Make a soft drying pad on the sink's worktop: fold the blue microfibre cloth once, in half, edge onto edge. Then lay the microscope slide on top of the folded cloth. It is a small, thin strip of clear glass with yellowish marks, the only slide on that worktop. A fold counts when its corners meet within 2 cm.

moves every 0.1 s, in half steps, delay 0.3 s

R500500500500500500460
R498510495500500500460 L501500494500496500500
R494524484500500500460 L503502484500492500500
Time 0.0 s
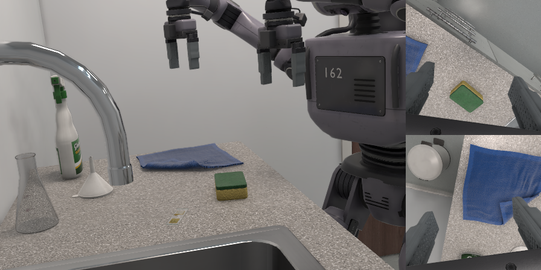C513 R484529590500600499558500418094e519493650 L541539522500600500558499418094e601496485

R486546467 L503502469500484500500
R480564452e471526467 L505504454500476500500
R477580444500498500472 L506504442500468500500
R477586439 L506504437500466500500
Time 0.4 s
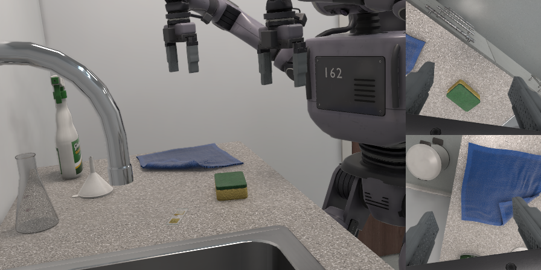C513 R483531589500600499558499418094e518494649 L542539521500600499560499420094e602496484

R475586438e466540448 L507502435500466500500
R473588438 L508504433500464500500
R474590440500500500500 L507504435500464500500
R478590442 L507504435500466500500e523500482
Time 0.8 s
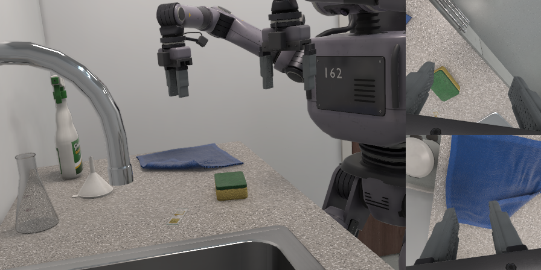C513 R478549576500600500559500419040e512500641 L543540508500600500577500436094e607497479

R480588447 L507504435500466500500
R482584457499498502500 L507504435500464500500
R488572468 L508504438500466500500
R492556479 L507504440500468500500
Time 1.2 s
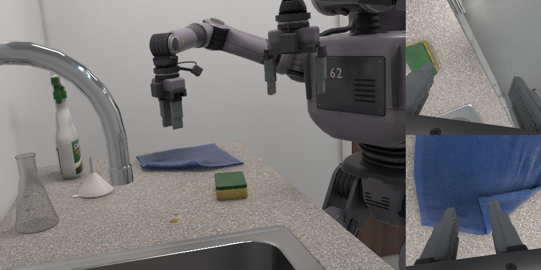C513 R473567563501600500559500419040e506508628 L545541494500600500591500458094e612498474

R495534487 L506502452500474500500
L505502465498480499500
L503500479
L501500492500496500500
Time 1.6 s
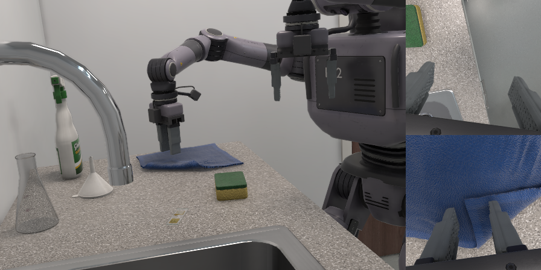C513 R470581557500600500559500419040e504516620 L546541481500600500598500481094e616499471

hold
hold
R500500500500500500490
R500502500
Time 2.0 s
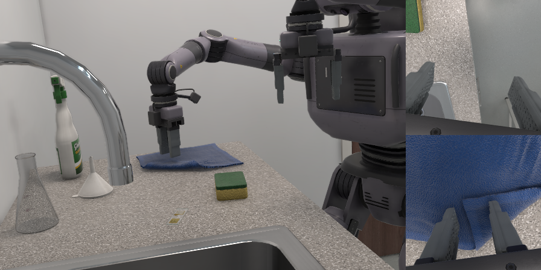C513 R470582557500600500559500419040e504517620 L547542478500600500599500488094e617500470

R501506498
R501508498
R501510498
R499510497
R499510497
R499508497
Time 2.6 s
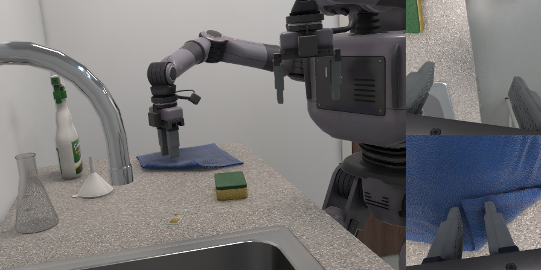C513 R470583556500600500559500419030e504517619 L547542478500600500599500488094e617500470

R501508498
R501508498501500498500
R501508498
R501508498
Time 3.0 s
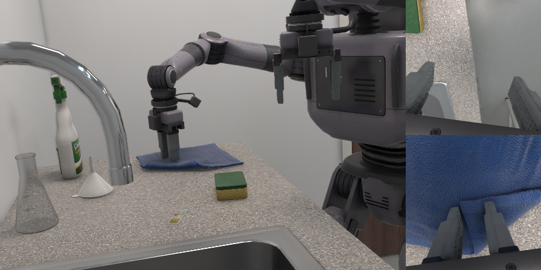C513 R470585556500600500559500419030e503518619 L547542478500600500599500488094e617500470

R500510500
R500510500
R500510500
R500512500
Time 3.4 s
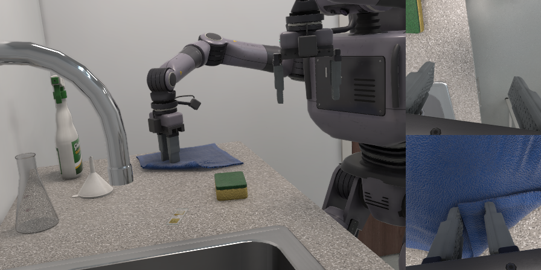C513 R470587555501600500559500419030e503519618 L547542478500600500599500488094e617500470

R500500500
hold
hold
hold
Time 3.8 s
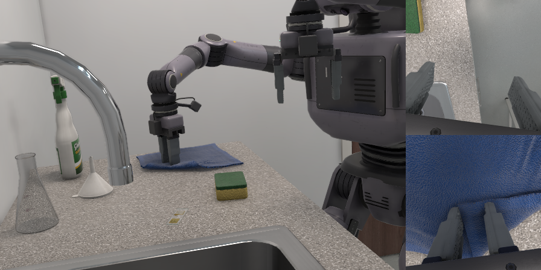C513 R470588555501600500559500419030e503520618 L547542478500600500599500488094e617500470

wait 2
R501498498500500500490
R502496496500500500490
R502496496500500500490
R501498498500500500490
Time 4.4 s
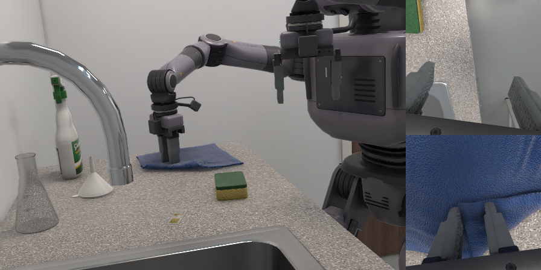C513 R470588555501600500559500419030e503520618 L547542478500600500599500488094e617500470

R500500500500500500490
R500500500500500500490
R500500500500500500491
R500498500500500500495
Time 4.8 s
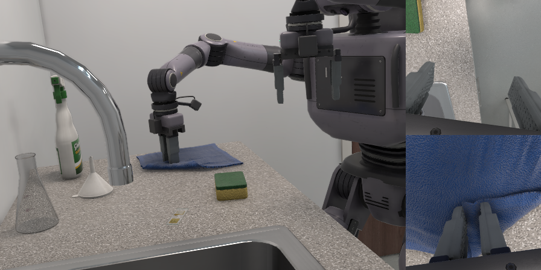C513 R470587555501600500559500419020e503520618 L547542478500600500599500488094e617500470

R500492500500500500495
R500484500
R500476500
R500472500
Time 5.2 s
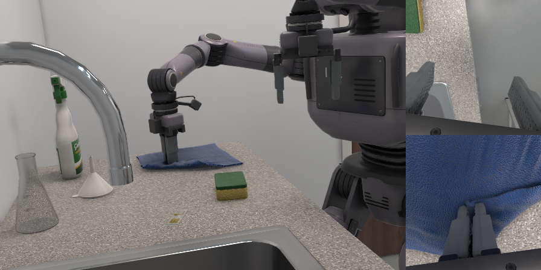C513 R470587555501600500559500419008e503520618 L547542478500600500599500488094e617500470

R500480500
hold
R500500500
hold
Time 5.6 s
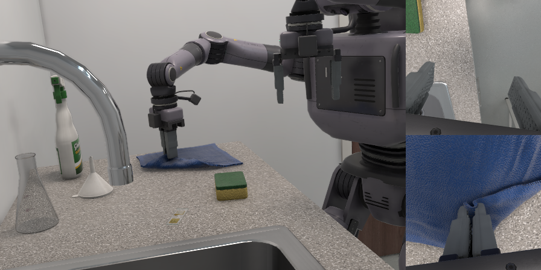C513 R470582555501600500559500419007e504518618 L547542478500600500599500488094e617500470

R501500498502502501500
R503496497502508501500
R504490495499514502500
R507480494499524502500
R510474491500532500500
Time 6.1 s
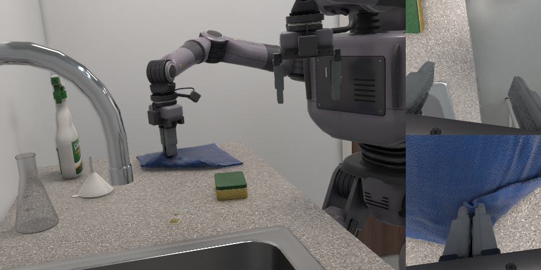C513 R470581555501600500559500419007e504517618 L547542478500600500599500488094e617500470

R513470486500536500500
R515472485500538500500
R517474486500540500500
R518474484500540500500
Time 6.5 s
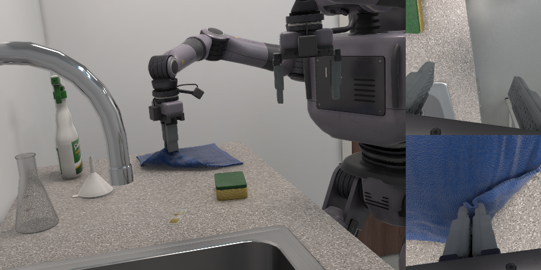C513 R472578554500600501545500411007e505515617 L547542478500600500599500488094e617500470

R521476483500540500500e511478490
R521478483500538500500e512478488
R523482482499538502500e511480490
R523484482499540502500
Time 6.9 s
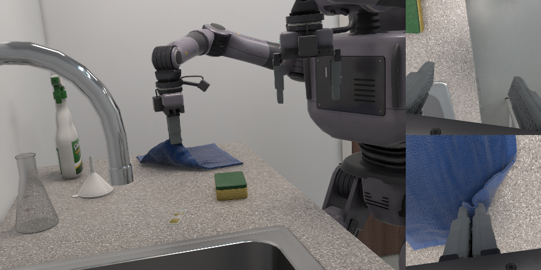C513 R476572550500600500518500402007e506512615 L547542478500600500599500488094e617500470

R527484479500540500500
R526486481500538500500
R525488483500538500500
R526492485500540500500
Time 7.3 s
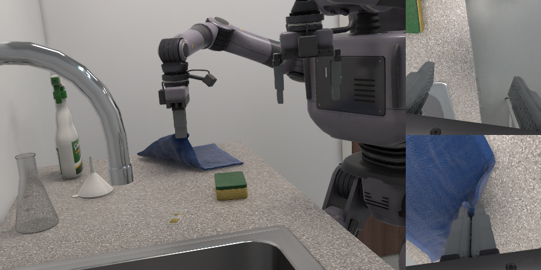C513 R480568547500600500490500401005e509508613 L547542478500600500599500488094e617500470

R527496488500540500490
R530502491500540500500
R533506495500540500500e510482502
R533512499500538500500e511480505
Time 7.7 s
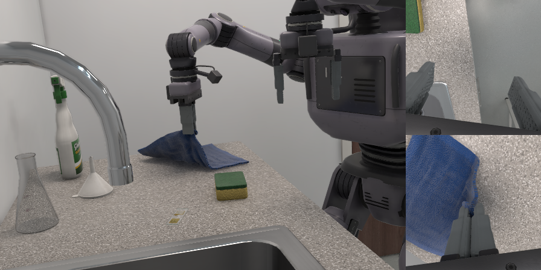C513 R486565543500600500462500408005e511505610 L547542478500600500599500488094e617500470

R532514501500538500500
R532516501500540500500e499498506
R530518502500540500500e495504511
R530520502500540500500e497502507
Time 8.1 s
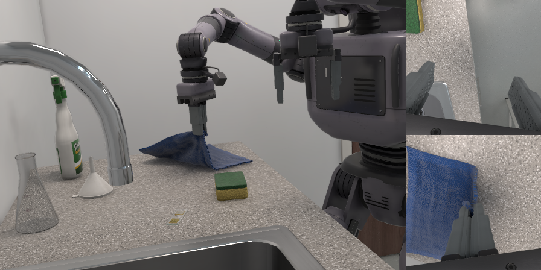C513 R493567542500600500437500422005e512502610 L547542478500600500599500488094e617500470

R530520502500540500500
R530520502499540502500
R527520503500538500500e500498504
R525520502500536500500e496508505
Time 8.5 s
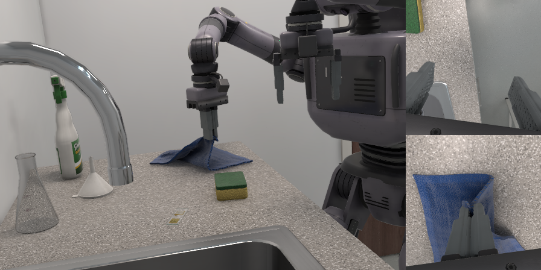C513 R499571542500600500418500443005e512501611 L547542478500600500599500488094e617500470

R519516502500528500500e496508505
R514510502500520500500
R508504501500512500500
hold
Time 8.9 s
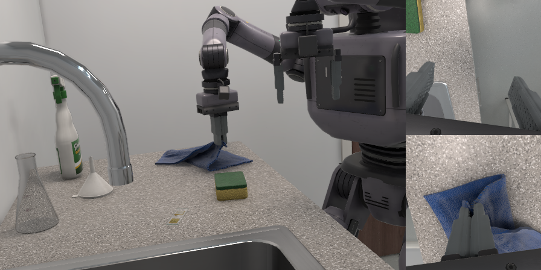C513 R505575543500600500406500467005e512501612 L547542478500600500599500488094e617500470

hold
hold
R506492501500494500500
R515484505500486500500
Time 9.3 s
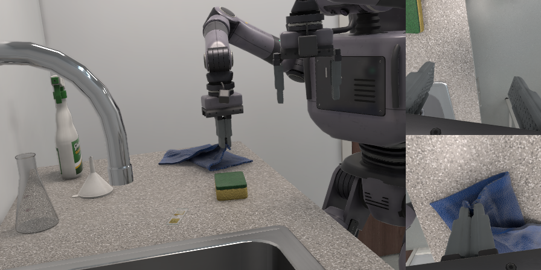C513 R507576543500600500403500477005e512501612 L547542478500600500599500488094e617500470

R527486508498478499500
R533496510498474499500
R530508511500476500500
R525512509501482498500
R515508507501490498500
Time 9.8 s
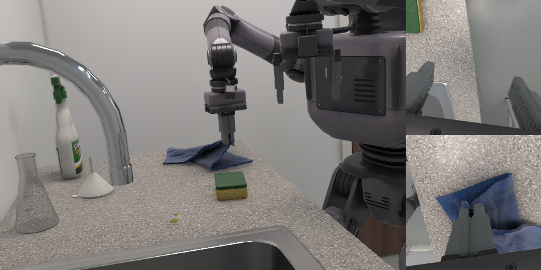C513 R510574544500600500405500468005e512500614 L547542478500600500599500488094e617500470

R505504502500496500500
hold
hold
hold
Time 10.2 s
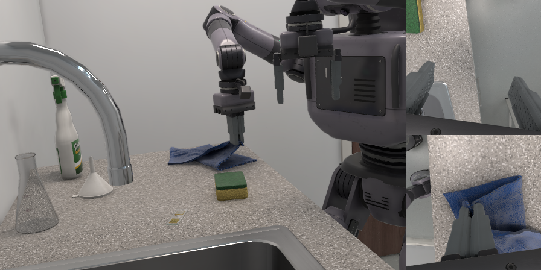C513 R515576546500600500410500456005e512500615 L547542478500600500599500488094e617500470

R504502500502498495500
R511504500506498487500
R516510503512496477500
R520514504515496472500
R520520504516494468500
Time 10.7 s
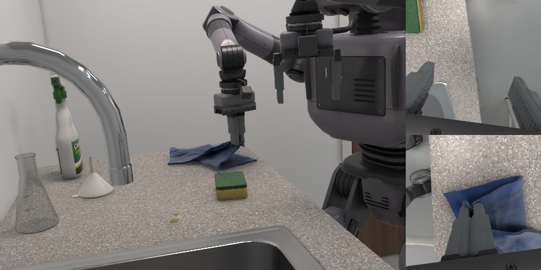C513 R515576546501600500411501455005e512501615 L547542478500600500599500488094e617500470

R515524505518494469500
R511520505516496474500
R507514503510498483540
R509504504504500491540
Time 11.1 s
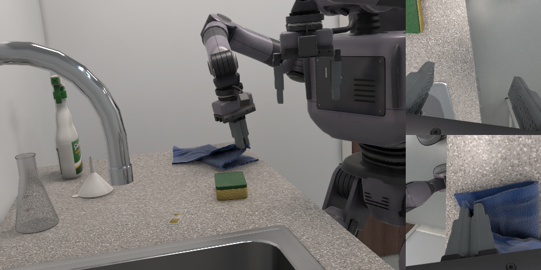C513 R519579547519598510414522453005e510507611 L547542478500600500599500488094e617500470

R510498507502500496540e502492501
R512494508500500500540
R514494508500500500540
R512496508
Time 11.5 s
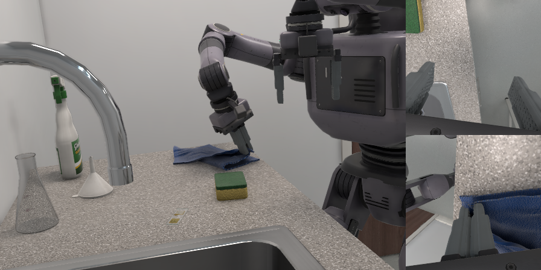C513 R521582547533593519420538454005e508513607 L547542478500600500599500488094e617500470

R509494504499500502500
R505490502498500505500
R502486501494500508500
R500478500492500514500
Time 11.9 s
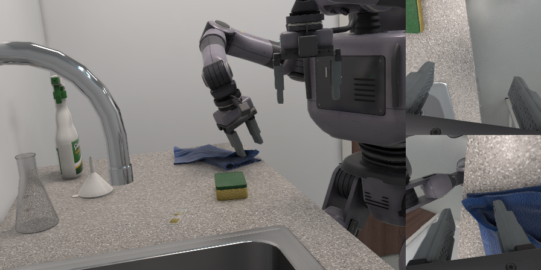C513 R524581549533593519420538454050e509510608 L547542478500600500599500488094e617500470

R498470499489500519500
R500466500488500521500
R500468500488500521500
R500476500490500517500
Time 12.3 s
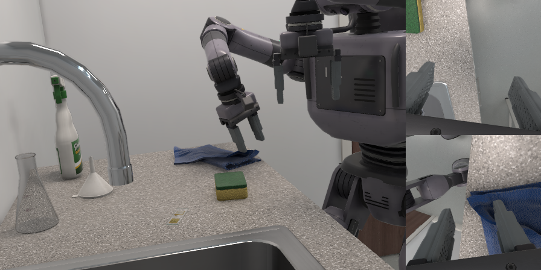C513 R524578549527595515417531453050e509507611 L547542478500600500599500488094e617500470

R500484500492500512500
R500492500
hold
hold
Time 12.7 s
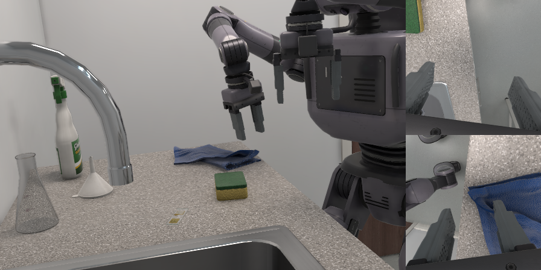C513 R524571549512599507414514451050e512500615 L547542478500600500599500488094e617500470

R500500500
R498500499500498500500
R490498502500494500500
R479496504499488502500
R464492506497480501500
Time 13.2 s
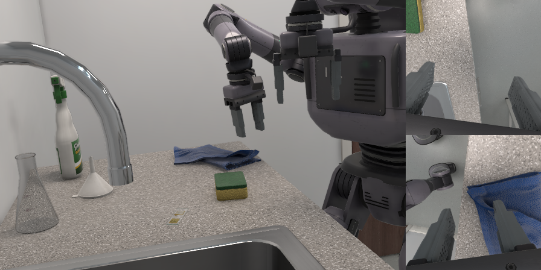C513 R524570549510599506414512451050e513499616 L547542478500600500599500488094e617500470

R453490507497472501500
R444492508497468503500
R439494508497466503500
R439498508497464503500
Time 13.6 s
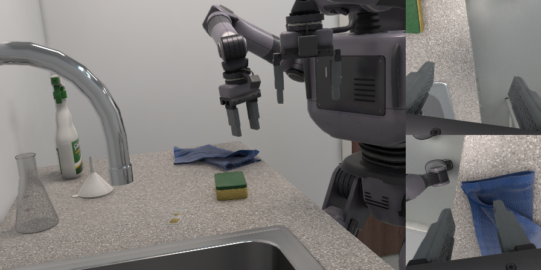C513 R520569550509599506418511443050e512500617 L547542478500600500599500488094e617500470

R441502509497464503500e493512510
R443506510497464503500
R441508509497464503500
R441512509497464503500
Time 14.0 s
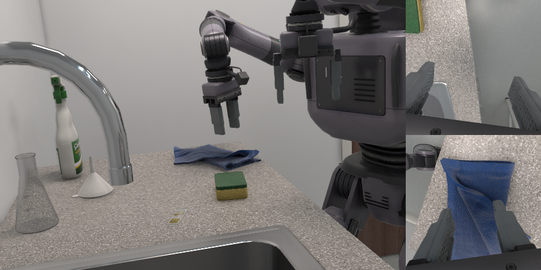C513 R508568552506600505434508425050e509503620 L547542478500600500599500488094e617500470

R441514509497464503500
R441518509497464503500
R444522508497464503500
R447524507497466503500
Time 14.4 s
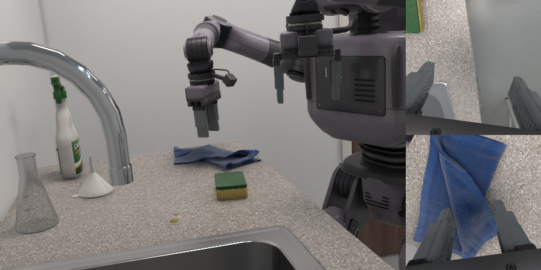C513 R496570554503600503456504410050e507507622 L547542478500600500599500488094e617500470

R453522507497468501500
R462518507497476501500
R474512504497482501500
R487508501
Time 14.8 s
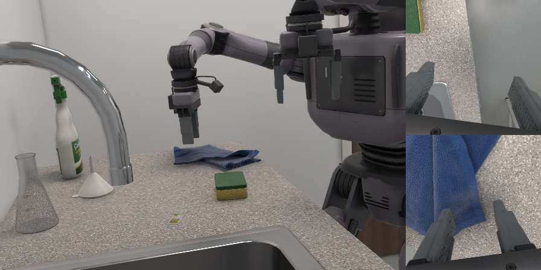C513 R484574555501600501480501402050e505512623 L547542478500600500599500488094e617500470

R496502500
hold
hold
hold
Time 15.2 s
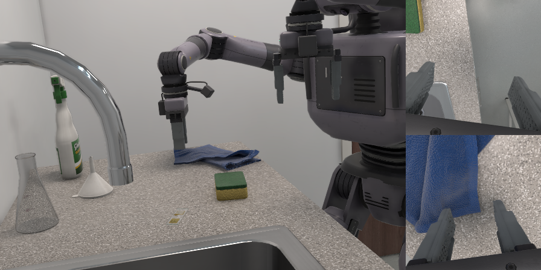C513 R478577556500600500494500400050e504515623 L547542478500600500599500488094e617500470

R498512504500500500480
R495524506
R493538510
R493542510e497510503
R496538509502500501500e497508501
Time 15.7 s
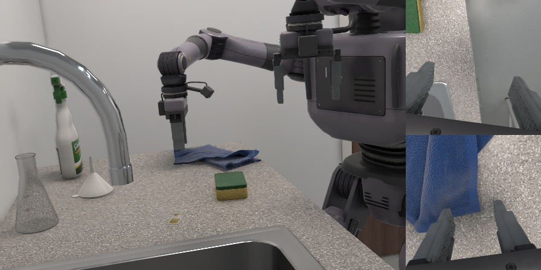C513 R477577556500600500494500400050e504516623 L547542478500600500599500488094e617500470

R498528505
R499522502
R497518501
R500510500
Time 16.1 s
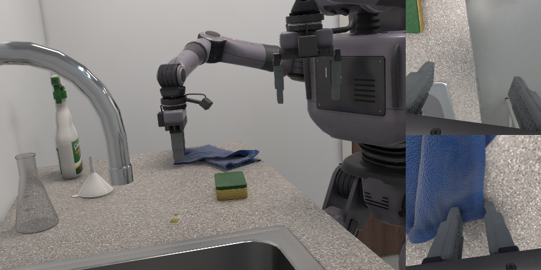C513 R476585558500600500494500400030e503518624 L547542478500600500599500488094e617500470

R499506502500500500490
R500506504500500500490
R499506506500500500490
hold
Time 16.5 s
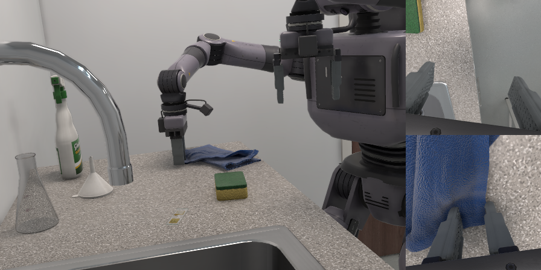C513 R476589559500600501494501400030e503520624 L547542478500600500599500488094e617500470

R501506503500500500490
R501506503500500500490
R501506503500500500495
R500506500501500498495
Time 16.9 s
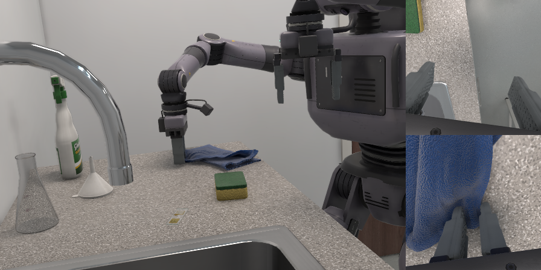C513 R476589559500600500494500400020e503520625 L547542478500600500599500488094e617500470

R500504500
R501496503
R500486504
R500468511500500500490
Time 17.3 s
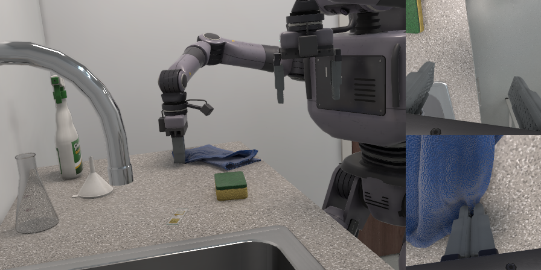C513 R476589559500600500494500400005e502520625 L547542478500600500599500488094e617500470

R502452516
R503446523
R502450529
R502462529
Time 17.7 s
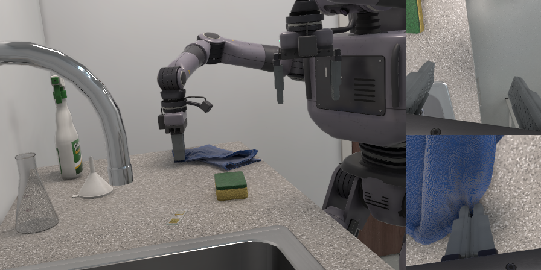C513 R476586561500600500494500400004e503518626 L547542478500600500599500488094e617500470

R502474525
R501488513
hold
hold
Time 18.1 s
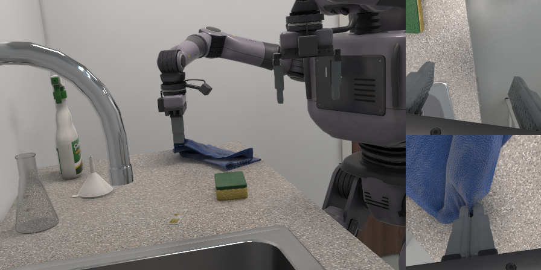C513 R476575566500600500494500400004e504514633 L547542478500600500599500488094e617500470

R502494501497504503500
R504486502494510504500
R506474501489518506500
R510468498485522509500e512480532
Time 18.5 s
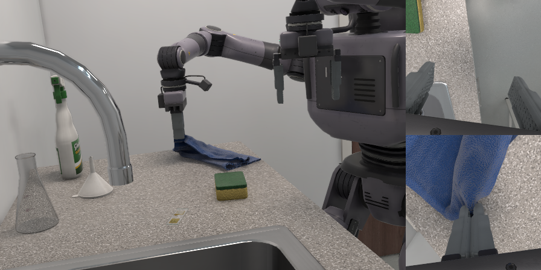C513 R477574568500600500494500400004e504514634 L547542478500600500599500488094e617500470

R513462499483526510500
R514462502480528511500
R516472509480530511500
R517486516482530512500
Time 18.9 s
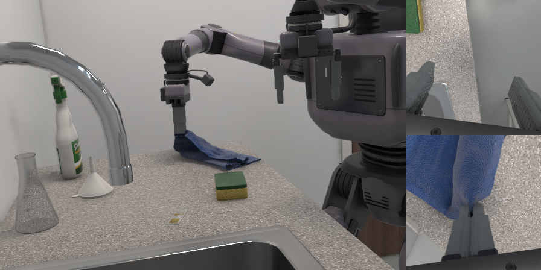C513 R478569568495600493483492402004e506511639 L547542478500600500599500488094e617500470

R523498523482530512500
R525508528481528509500
R525516533481528509500
R523518532480528511500
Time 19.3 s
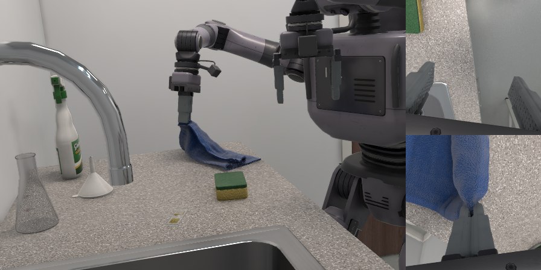C513 R481563570484597482464477409004e509510649 L547542478500600500599500488094e617500470

R522520529482530512500
R520522529483530510500
R518524528481530509500
R517526530480528511500
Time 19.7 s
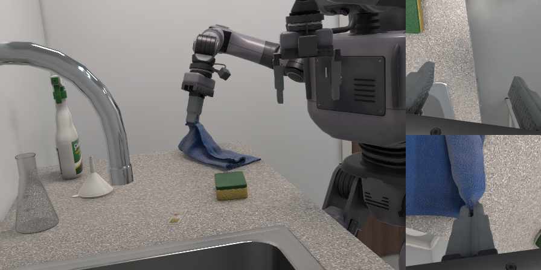C513 R486566576472592473450462423004e512514663 L547542478500600500599500488094e617500470

R516526527482528512500
R514524524483526510500
R510520517486520507500
R507514514491514505500
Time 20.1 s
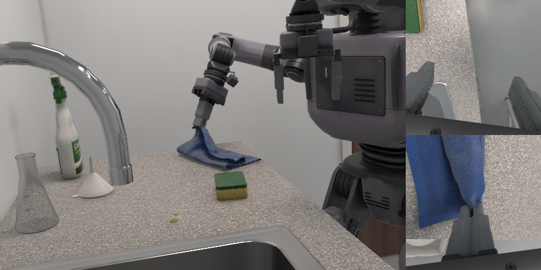C513 R490571582459585468439448441004e516521672 L547542478500600500599500488094e617500470

hold
R501502503
hold
hold
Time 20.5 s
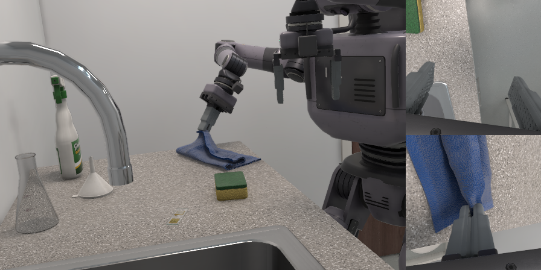C513 R492575586449579466434439456004e518527677 L547542478500600500599500488094e617500470

R499510506
R499520513498502499500e508530517
R499528517e512534518
R498530519e513524519
R499526517499500502500
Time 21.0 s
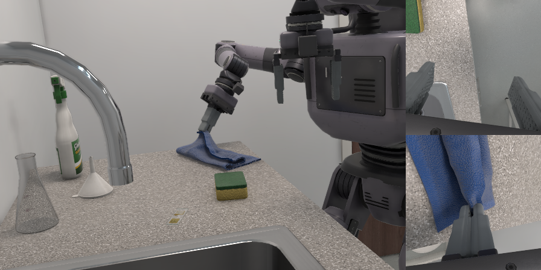C513 R492576587448579467434439457004e519528677 L547542478500600500599500488094e617500470

R498522514499500502540
R495510506500500500540
R490498498500500500540
R484486491500500500540
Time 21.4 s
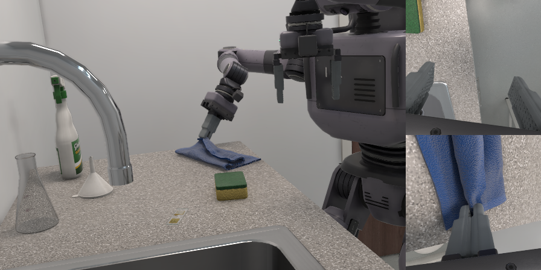C513 R492582591448579466434438458004e521533681 L547541478500600500599500488094e617500470

R483484488500500500538
R485486489
R492492494
R503492503502500495500
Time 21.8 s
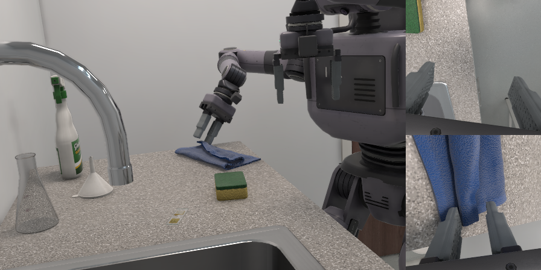C513 R490582591448579466434438457044e522534681 L547542478500600500599500488094e617500470

R515488511506500492500
R523480517508500486500
R527474518513500482500
R521470516515500476500
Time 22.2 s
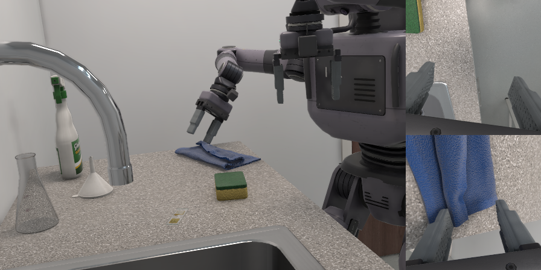C513 R488580590449580467433439457056e520532680 L547542478500600500599500488094e617500470

R515468511518500475500
R508464506518500475500
R505464502515500476500
R504472502511500481500e490468478
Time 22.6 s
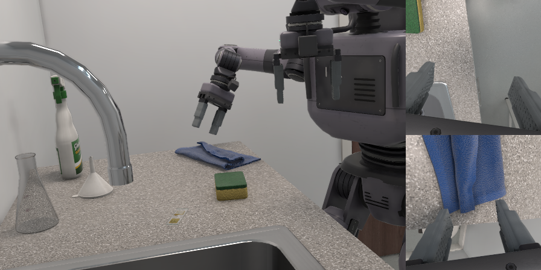C513 R493575593460588474426452452056e520530680 L547542478500600500599500488094e617500470

R502480501508500488500
R500490500505500494500
R500498500
hold
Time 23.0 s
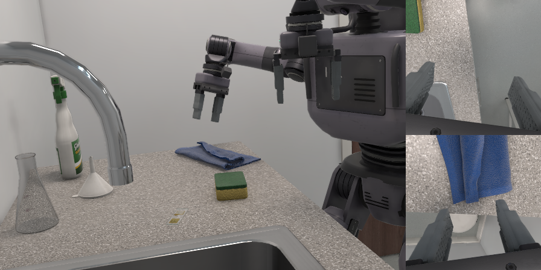C513 R495568594476596483420470448056e517524675 L547542478500600500599500488094e617500470

hold
R501504483501500498460
R500508461504500495460
R500512432509500491460
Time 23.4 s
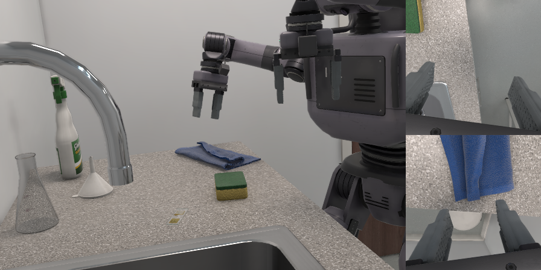C513 R495567594478597485419474447056e517522673 L547542478500600500599500488094e617500470

R500516412509500489460
R500518397508498486480
R500518393509498484500
R501520395509498484500e478482372
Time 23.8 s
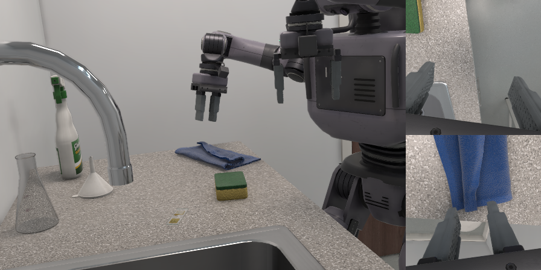C513 R495568587482598489418479447020e512517665 L547542478500600500599500488094e617500470

R501522400508498486500
R501526419508500488500
R501532444506500492500
R501538472
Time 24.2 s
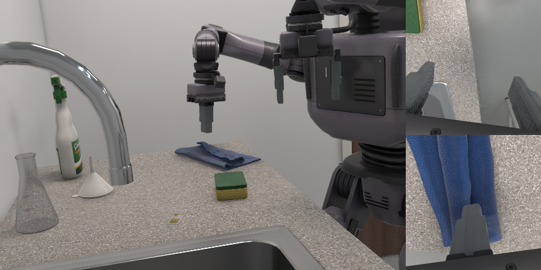C513 R495572565493600496417492445000e505512639 L547542478500600500599500488094e617500470

R503542488
R506542501
R512536508
R522522514
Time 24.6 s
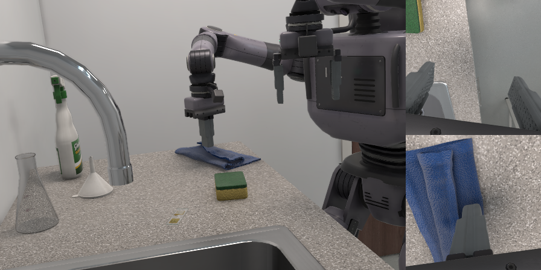C513 R496578552500600500417500444000e504514623 L547542478500600500599500488094e617500470

R531506518
R537498521
R536498523
R537500521
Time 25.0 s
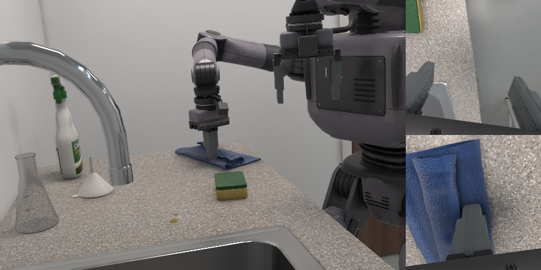C513 R498586553499600500417499444000e503517624 L547542478500600500599500488094e617500470

R537498521501500498500e503488517
R537498521
R537498521500500500540
R535496520500500500540
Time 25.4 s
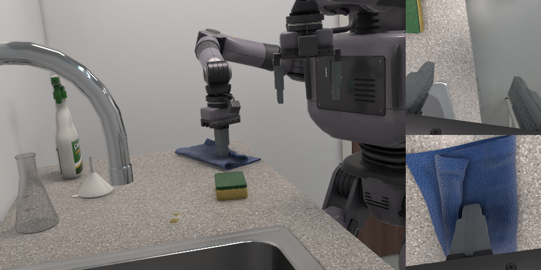C513 R506586557499600500417499444000e503516628 L547542478500600500599500488094e617500470

R533488519500500500540
R521464512501500498540
R508442506501500498532
R502440501
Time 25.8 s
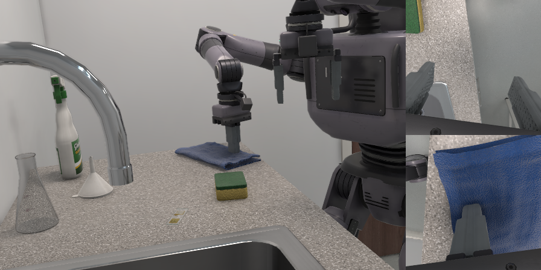C513 R514585562499600500417499444000e504514631 L547542478500600500599500488094e617500470

R502452501500500500500
R500472500
hold
hold
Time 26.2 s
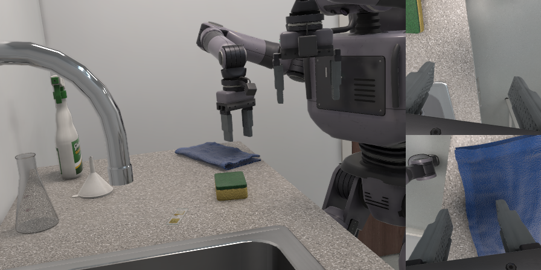C513 R517575564500600500417500444056e506510634 L547542478500600500599500488094e617500470

hold
hold
R493490510 L490504498504494502500
R484478521500498500500e506492527 L479508497506488505500
R472462538e511490544 L464516497510482507500
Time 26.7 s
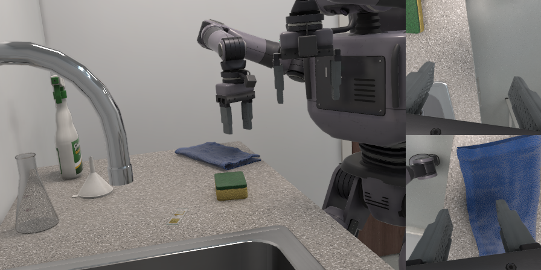C513 R517572564499600500417500444056e506509635 L547542478500600500599500488094e617500470

R464450552500496500500 L454520495513476510500
R456446564500496500500 L446524493517470512500
R452448568500496500538 L444522493517468512500
R447456575500496500500 L442524492517468512500
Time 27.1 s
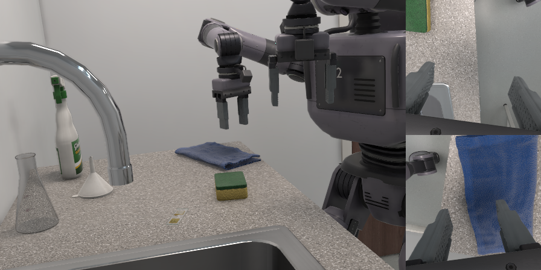C513 R514567568499600500418499443056e507508640 L543543477497600504600503496094e615502470

R445462579503494499500 L442524492518468514500
R443472580e518518558 L442526492518468514500
R442478581502496501500e519520555 L442524492518468513500
R441484583500496500500e518524552 L442524494518468513500
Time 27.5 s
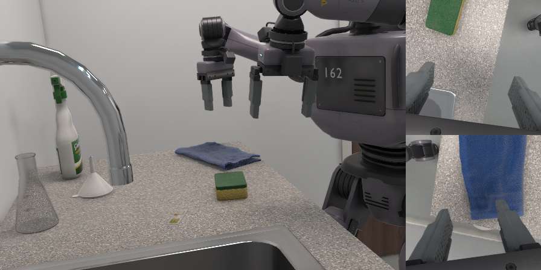C513 R504557582500600499419499441056e510510654 L531548476487598514598510519094e609507470

R442484581500496500500 L442524492516468514500
R445484579502496501500 L443524490516468514500
R450486572502496501500 L442526492517468512500
R460490556 L442524492518468513500
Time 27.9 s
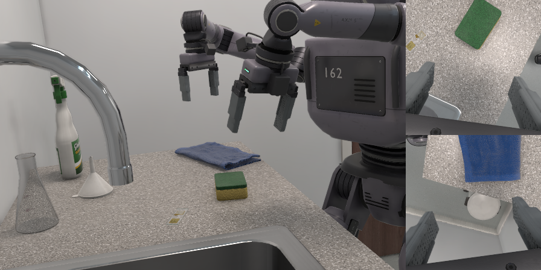C513 R492552599500600499422500438094e514515666 L519553474473594522589515543094e604513471

R472492538502498501500 L442524494518468513500
R486494518502498501500 L443524490518468514500
R495498506 L442526492516468514500e478522514
L442526492517468512500
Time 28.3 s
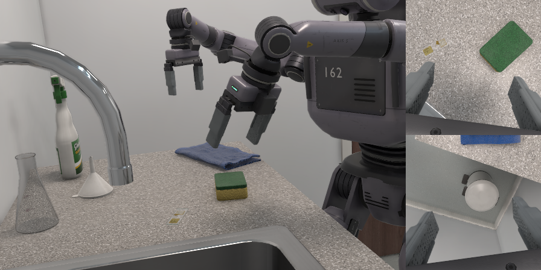C513 R481549614500600499423500436094e517519672 L507559472460588525575516564094e599519472

L442526492517468512500
L444528493518468513500
L447530492518468514500
L450536493516466514500
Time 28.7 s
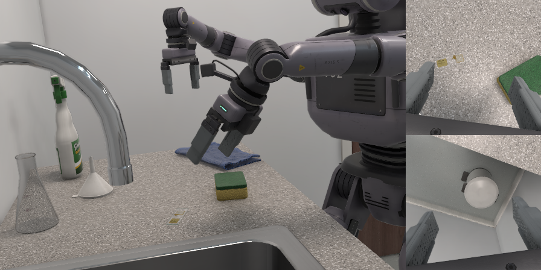C513 R479548617500600500424500435094e517520672 L495564470446580525557513581094e594524476

L455542493517468512500
L463542494515472511500
L472540494511476509500
L484540497506486505500
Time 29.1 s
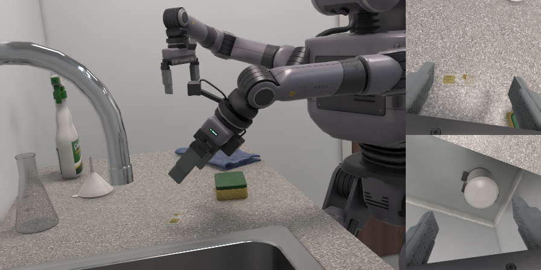C513 R479548617500600500424500435094e517520672 L484570469433572520535507594094e589532480

L494538499
R500500500 L498524499
hold
hold
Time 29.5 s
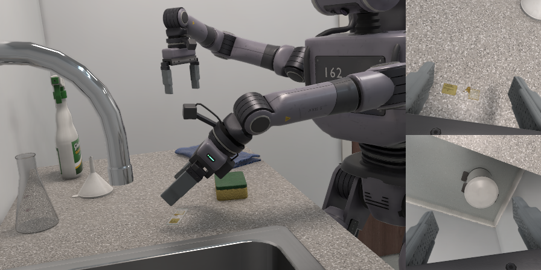C513 R479548617500600500424500435094e517520672 L478579468426566514519500598094e587538483

hold
L500502500
L501504498499500502500
L500508496501500503500
L501510494501500503500
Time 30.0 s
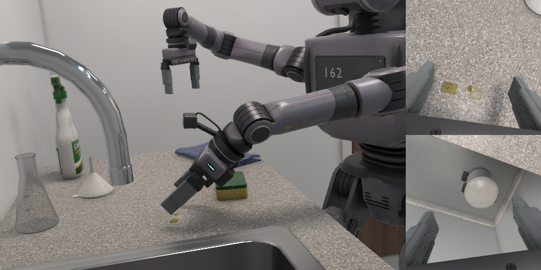C513 R479548617500600500424500435094e517520672 L477582468426566514519500598094e586540483

L499510497500500504500
L499508497500500504500
L501508494500500504500
L500510496
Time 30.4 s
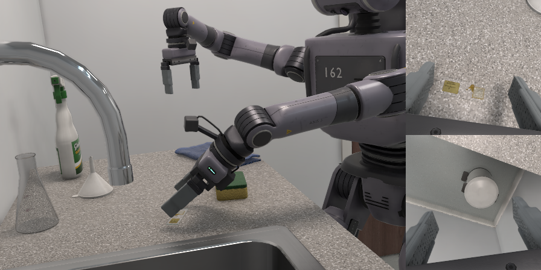C513 R479548617500600500424500435094e517520672 L477583467425565514519500598094e586542483

L500510496503500503500
L498508499
L499506497
L500506500
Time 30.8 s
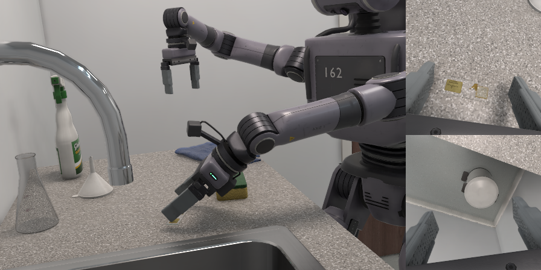C513 R479548617500600500424500435094e517520672 L477585466423562514519501598094e587543482

L500508500
L500508500
L500508500
L500506500
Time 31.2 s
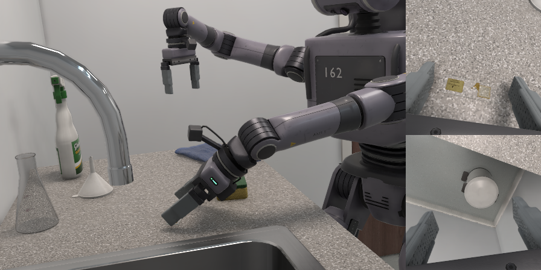C513 R479548617500600500424500435094e517520672 L477587466422561515519500598094e587545483

L500510500
L500500500
hold
hold
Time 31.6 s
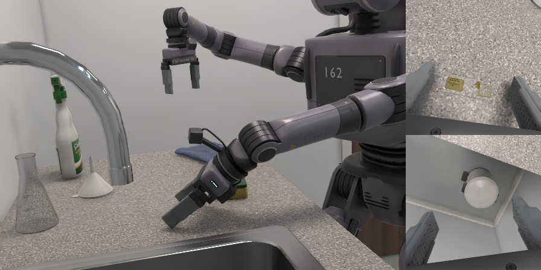C513 R480548617500600500424500435094e517520672 L477588466422561515519500598094e587546483

hold
hold
hold
L500502500
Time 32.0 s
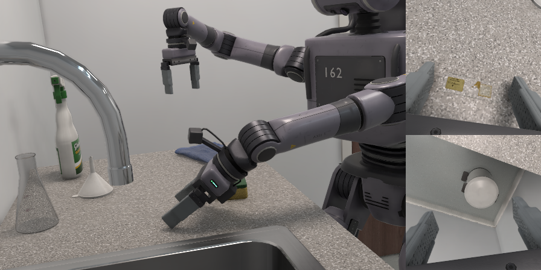C513 R479548617500600500424500435094e517520672 L477588466422561515519500598094e587546483

L500504500
hold
hold
L500504500498500499500
L500506500497500501500
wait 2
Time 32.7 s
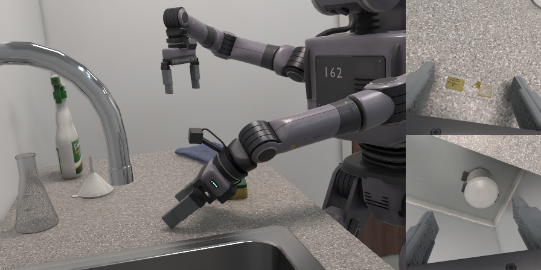C513 R480548617500600500424500435094e517520672 L477588466422561515519500598094e587546483

hold
L500506500498502499500
hold
L500506500498500499500
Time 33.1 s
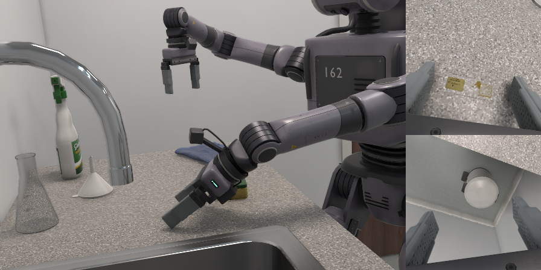C513 R480548617500600500424500435094e517520672 L477588466422561514519502598094e587546482

hold
hold
L499506502500500500460
L499506502501500498460
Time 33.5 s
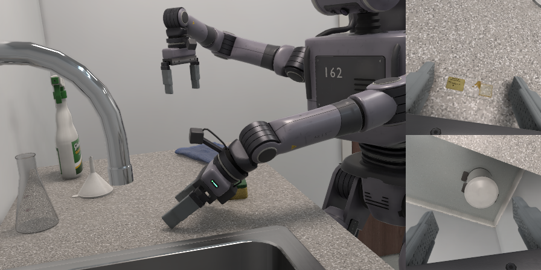C513 R480548617500600500424500435094e517520672 L477588466422561514519502598094e588546482

L499508502501500498460
hold
hold
L501508503501502498490
L501508503501502498490
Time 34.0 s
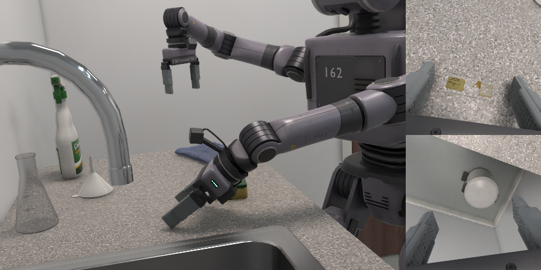C513 R480548617500600500424500435094e517520672 L477588466422561513518502598094e587546482

L501506503501500498490
hold
hold
L501504503
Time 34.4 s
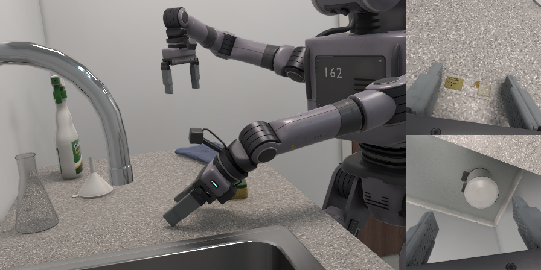C513 R480548617500600500424500435094e517520672 L477588466422561514519502598075e587546482

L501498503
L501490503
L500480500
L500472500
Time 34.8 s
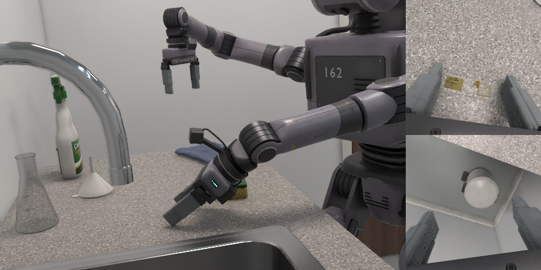C513 R480548617500600500424500435094e517520672 L477588466422561513518502598075e588546482

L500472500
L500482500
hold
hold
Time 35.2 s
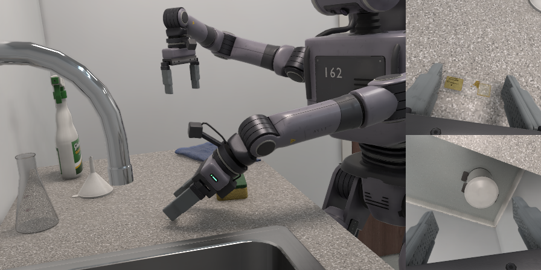C513 R479548617500600500424500435094e517520672 L477585466422561514519502598075e588543481

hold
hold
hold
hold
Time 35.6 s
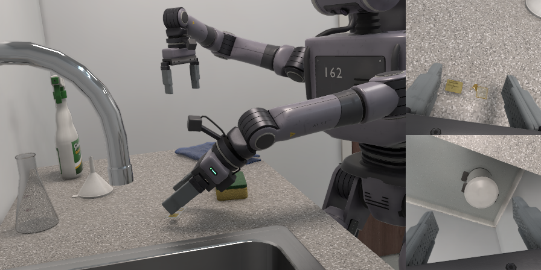C513 R479548617500600500424500435094e517520672 L477582466422561514519502598076e588542481

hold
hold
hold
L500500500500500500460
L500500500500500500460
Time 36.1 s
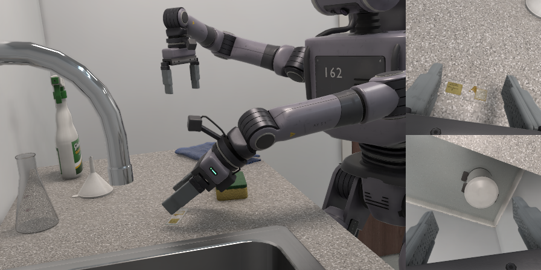C513 R479548617500600500424500435094e517520672 L477582466422561514519502598069e588542481

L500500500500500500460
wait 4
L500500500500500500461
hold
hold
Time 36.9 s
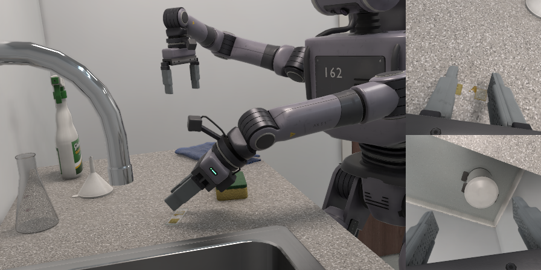C513 R479548617500600500424500435094e517520672 L477582466422561514519502598026e588542481

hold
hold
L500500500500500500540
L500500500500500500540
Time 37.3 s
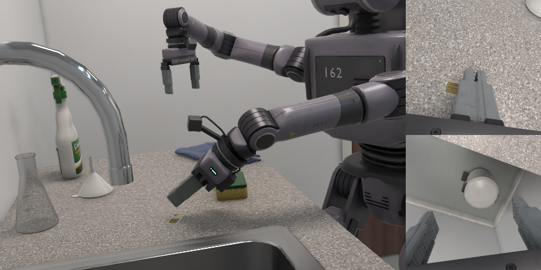C513 R479548617500600500424500435094e517520672 L477582466422561514519502598000e588542481

L500500500500500500540
L500500500500500500540
L500500500500500500540
L500500500500500500540
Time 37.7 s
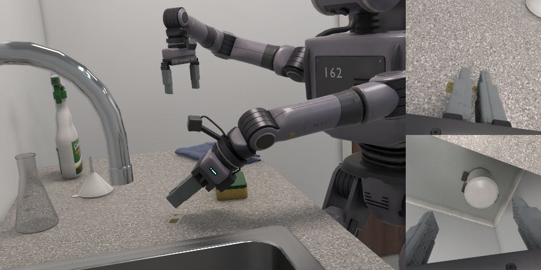C513 R479548617500600500424500435094e517520672 L477582466422561514519502598027e588542481

L500500500500500500515
hold
hold
hold
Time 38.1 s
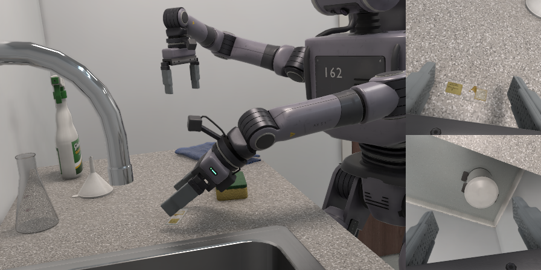C513 R479548617500600500424500435094e517520672 L477582466422561514519502598094e588542481

hold
L500504500
L500508500
L500514500
L500520500
L500522500
L500520500
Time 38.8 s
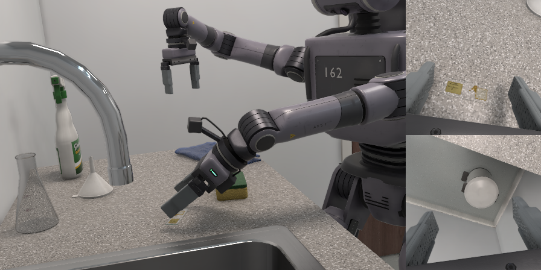C513 R479548617500600500424500435094e517520672 L477583466422561514519502598094e588543481

L500514500
L500512500
L498506499
L498508499
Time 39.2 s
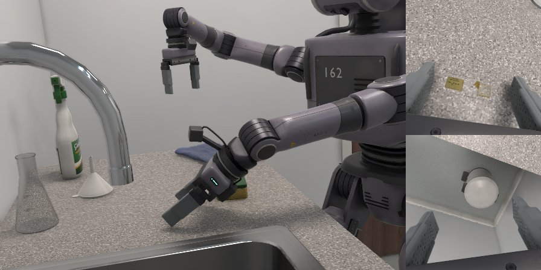C513 R479548617500600500424500435094e517520672 L477588466422561514519502598094e588545482

hold
L500508500500502500460
L500508500500502500460
L499508502500502500460
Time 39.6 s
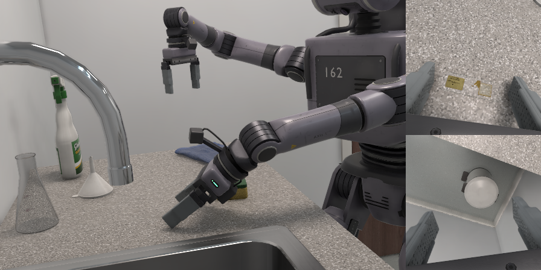C513 R480548617500600500424500435094e517520672 L477588466422561513518502598093e587546482

hold
L499508502501500498460
L500508500501500498490
L500508500501500498490
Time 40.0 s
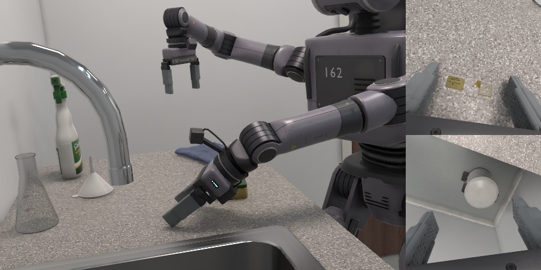C513 R480548617500600500424500435094e517520672 L477588466422561514519502598075e588546482

L500508500501500498490
hold
hold
hold
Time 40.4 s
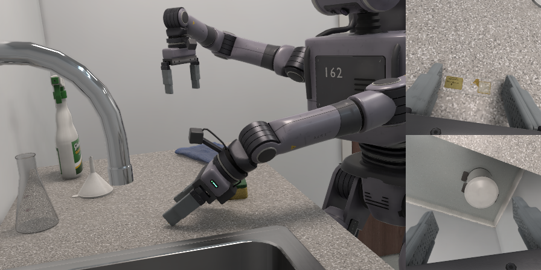C513 R480548617500600500424500435094e517520672 L477588466422561514519502598075e587546483

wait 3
L502506501
L503502499
L503496499
L502490501
L499482502
L500480500
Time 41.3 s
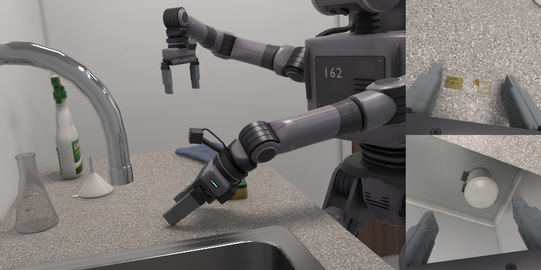C513 R479548617500600500424500435094e517520672 L477588466422561514519502598075e587546482

L500484500
L500492500
hold
hold
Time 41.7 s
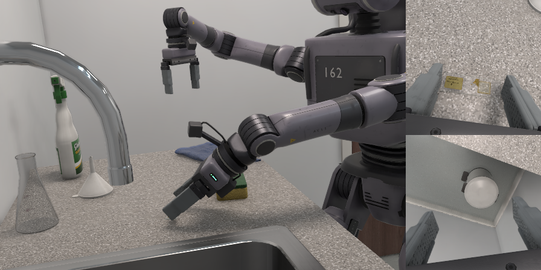C513 R479548617500600500424500435094e517520672 L477585466422561514519502598075e588544481

L503488512499504502500
L506474531499510502500
L512462556500516500500e521464472
L518458578500522500500e523460473
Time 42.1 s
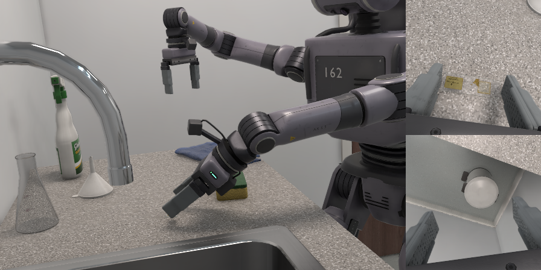C513 R479548617500600500424500435094e517520672 L477584466422561514519502598075e588544481

L521462595500526500500
L523472605500528500500
L524484609500528500500
L523494611500526500500
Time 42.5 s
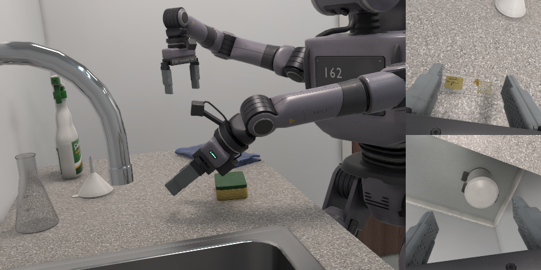C513 R479548617500600500424500435094e517520672 L480577479424561524531502595075e592537476

L524498609500526500500
L524500609500526500500
L524500609500526500500
L526500610500526500500e484492517
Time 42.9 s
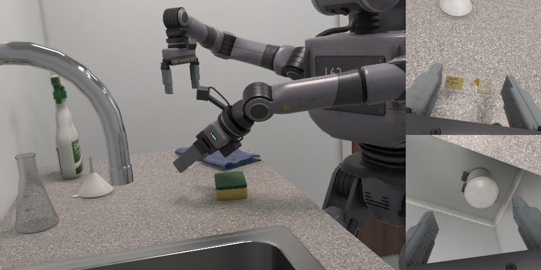C513 R479548617500600500424500435094e517520672 L485574502430561538549502587075e594534474

L526500610500526500500
L524500609500526500500
L523500611500526500500
L524502609500524500500
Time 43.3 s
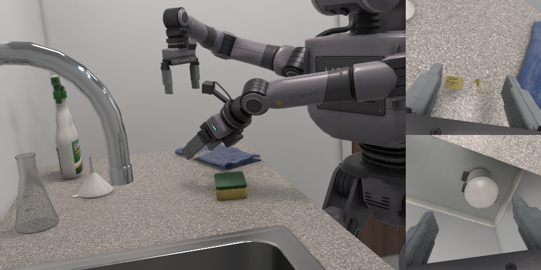C513 R479548617500600500424500435094e517520672 L490574525439561550564502576075e592533476

L526502610500524500500
L523506605500526500500
L520520588500524500500e474518539
L515536566501520498500e478528534
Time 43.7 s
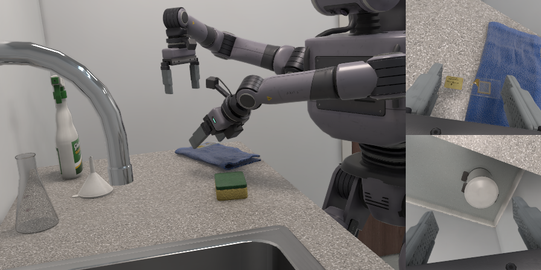C513 R479548617500600500424500435094e517520672 L494574546448561559576502565075e587533482

L509538539502514501500e486528522
L503532519e492522512
L500526504500502500500e498516505
L499522502498500499515e501516503
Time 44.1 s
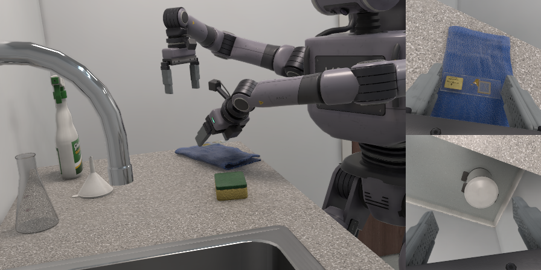C513 R479548617500600500424500435094e517520672 L499579565460562568587502550075e582537490

L500512500500500500500e499510502
hold
hold
hold
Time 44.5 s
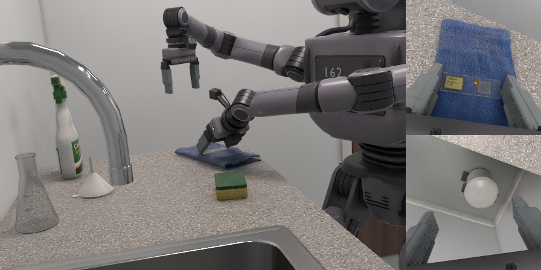C513 R479548617500600500424500435094e517519672 L499585567461562568587502549075e581541492

hold
L500498500
L501484498
L501466498
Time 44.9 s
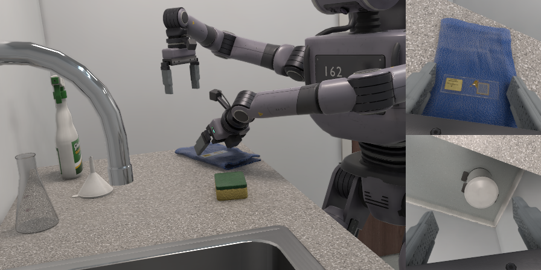C513 R479548617500600500424500435094e517519673 L499585567461561569587502548090e581541492

L502448495
L508436488
L518426469
L527420453
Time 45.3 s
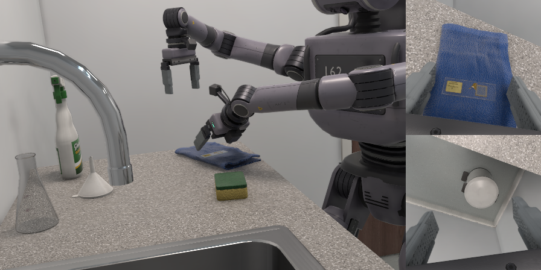C513 R479548617500600500424500435094e517519673 L499580566461561569587502549090e581539491

L533422440e539452452
L536434439
L529452449
L521466463
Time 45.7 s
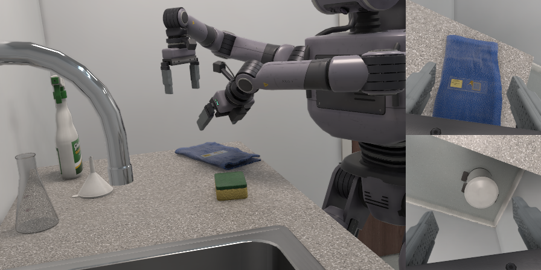C513 R479548617500600500424500435094e517519673 L503564559460561568587502549090e585531485

L511484481498502499500
hold
hold
hold
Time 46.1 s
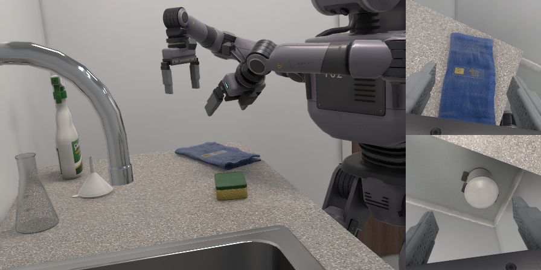C513 R479548617500600500424500435094e517520672 L509555549460561569587502549090e593525477

hold
hold
hold
hold
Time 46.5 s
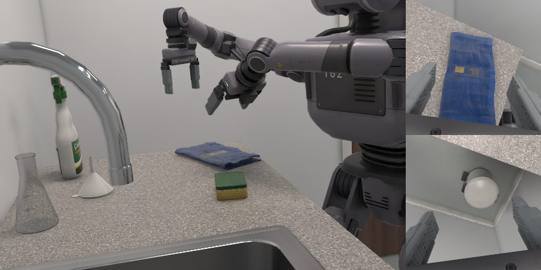C513 R479548617500600500424500435094e517520672 L509554549461562568588502548090e593525477

hold
hold
hold
hold
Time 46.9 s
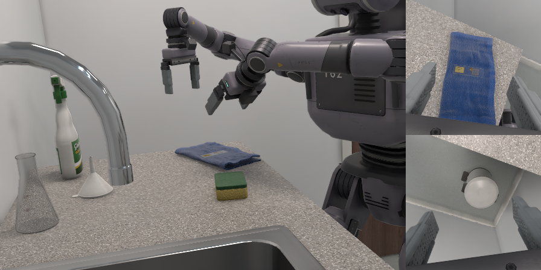C513 R479548617500600500424500435094e517520672 L509555549461562568588502548090e593525477

done
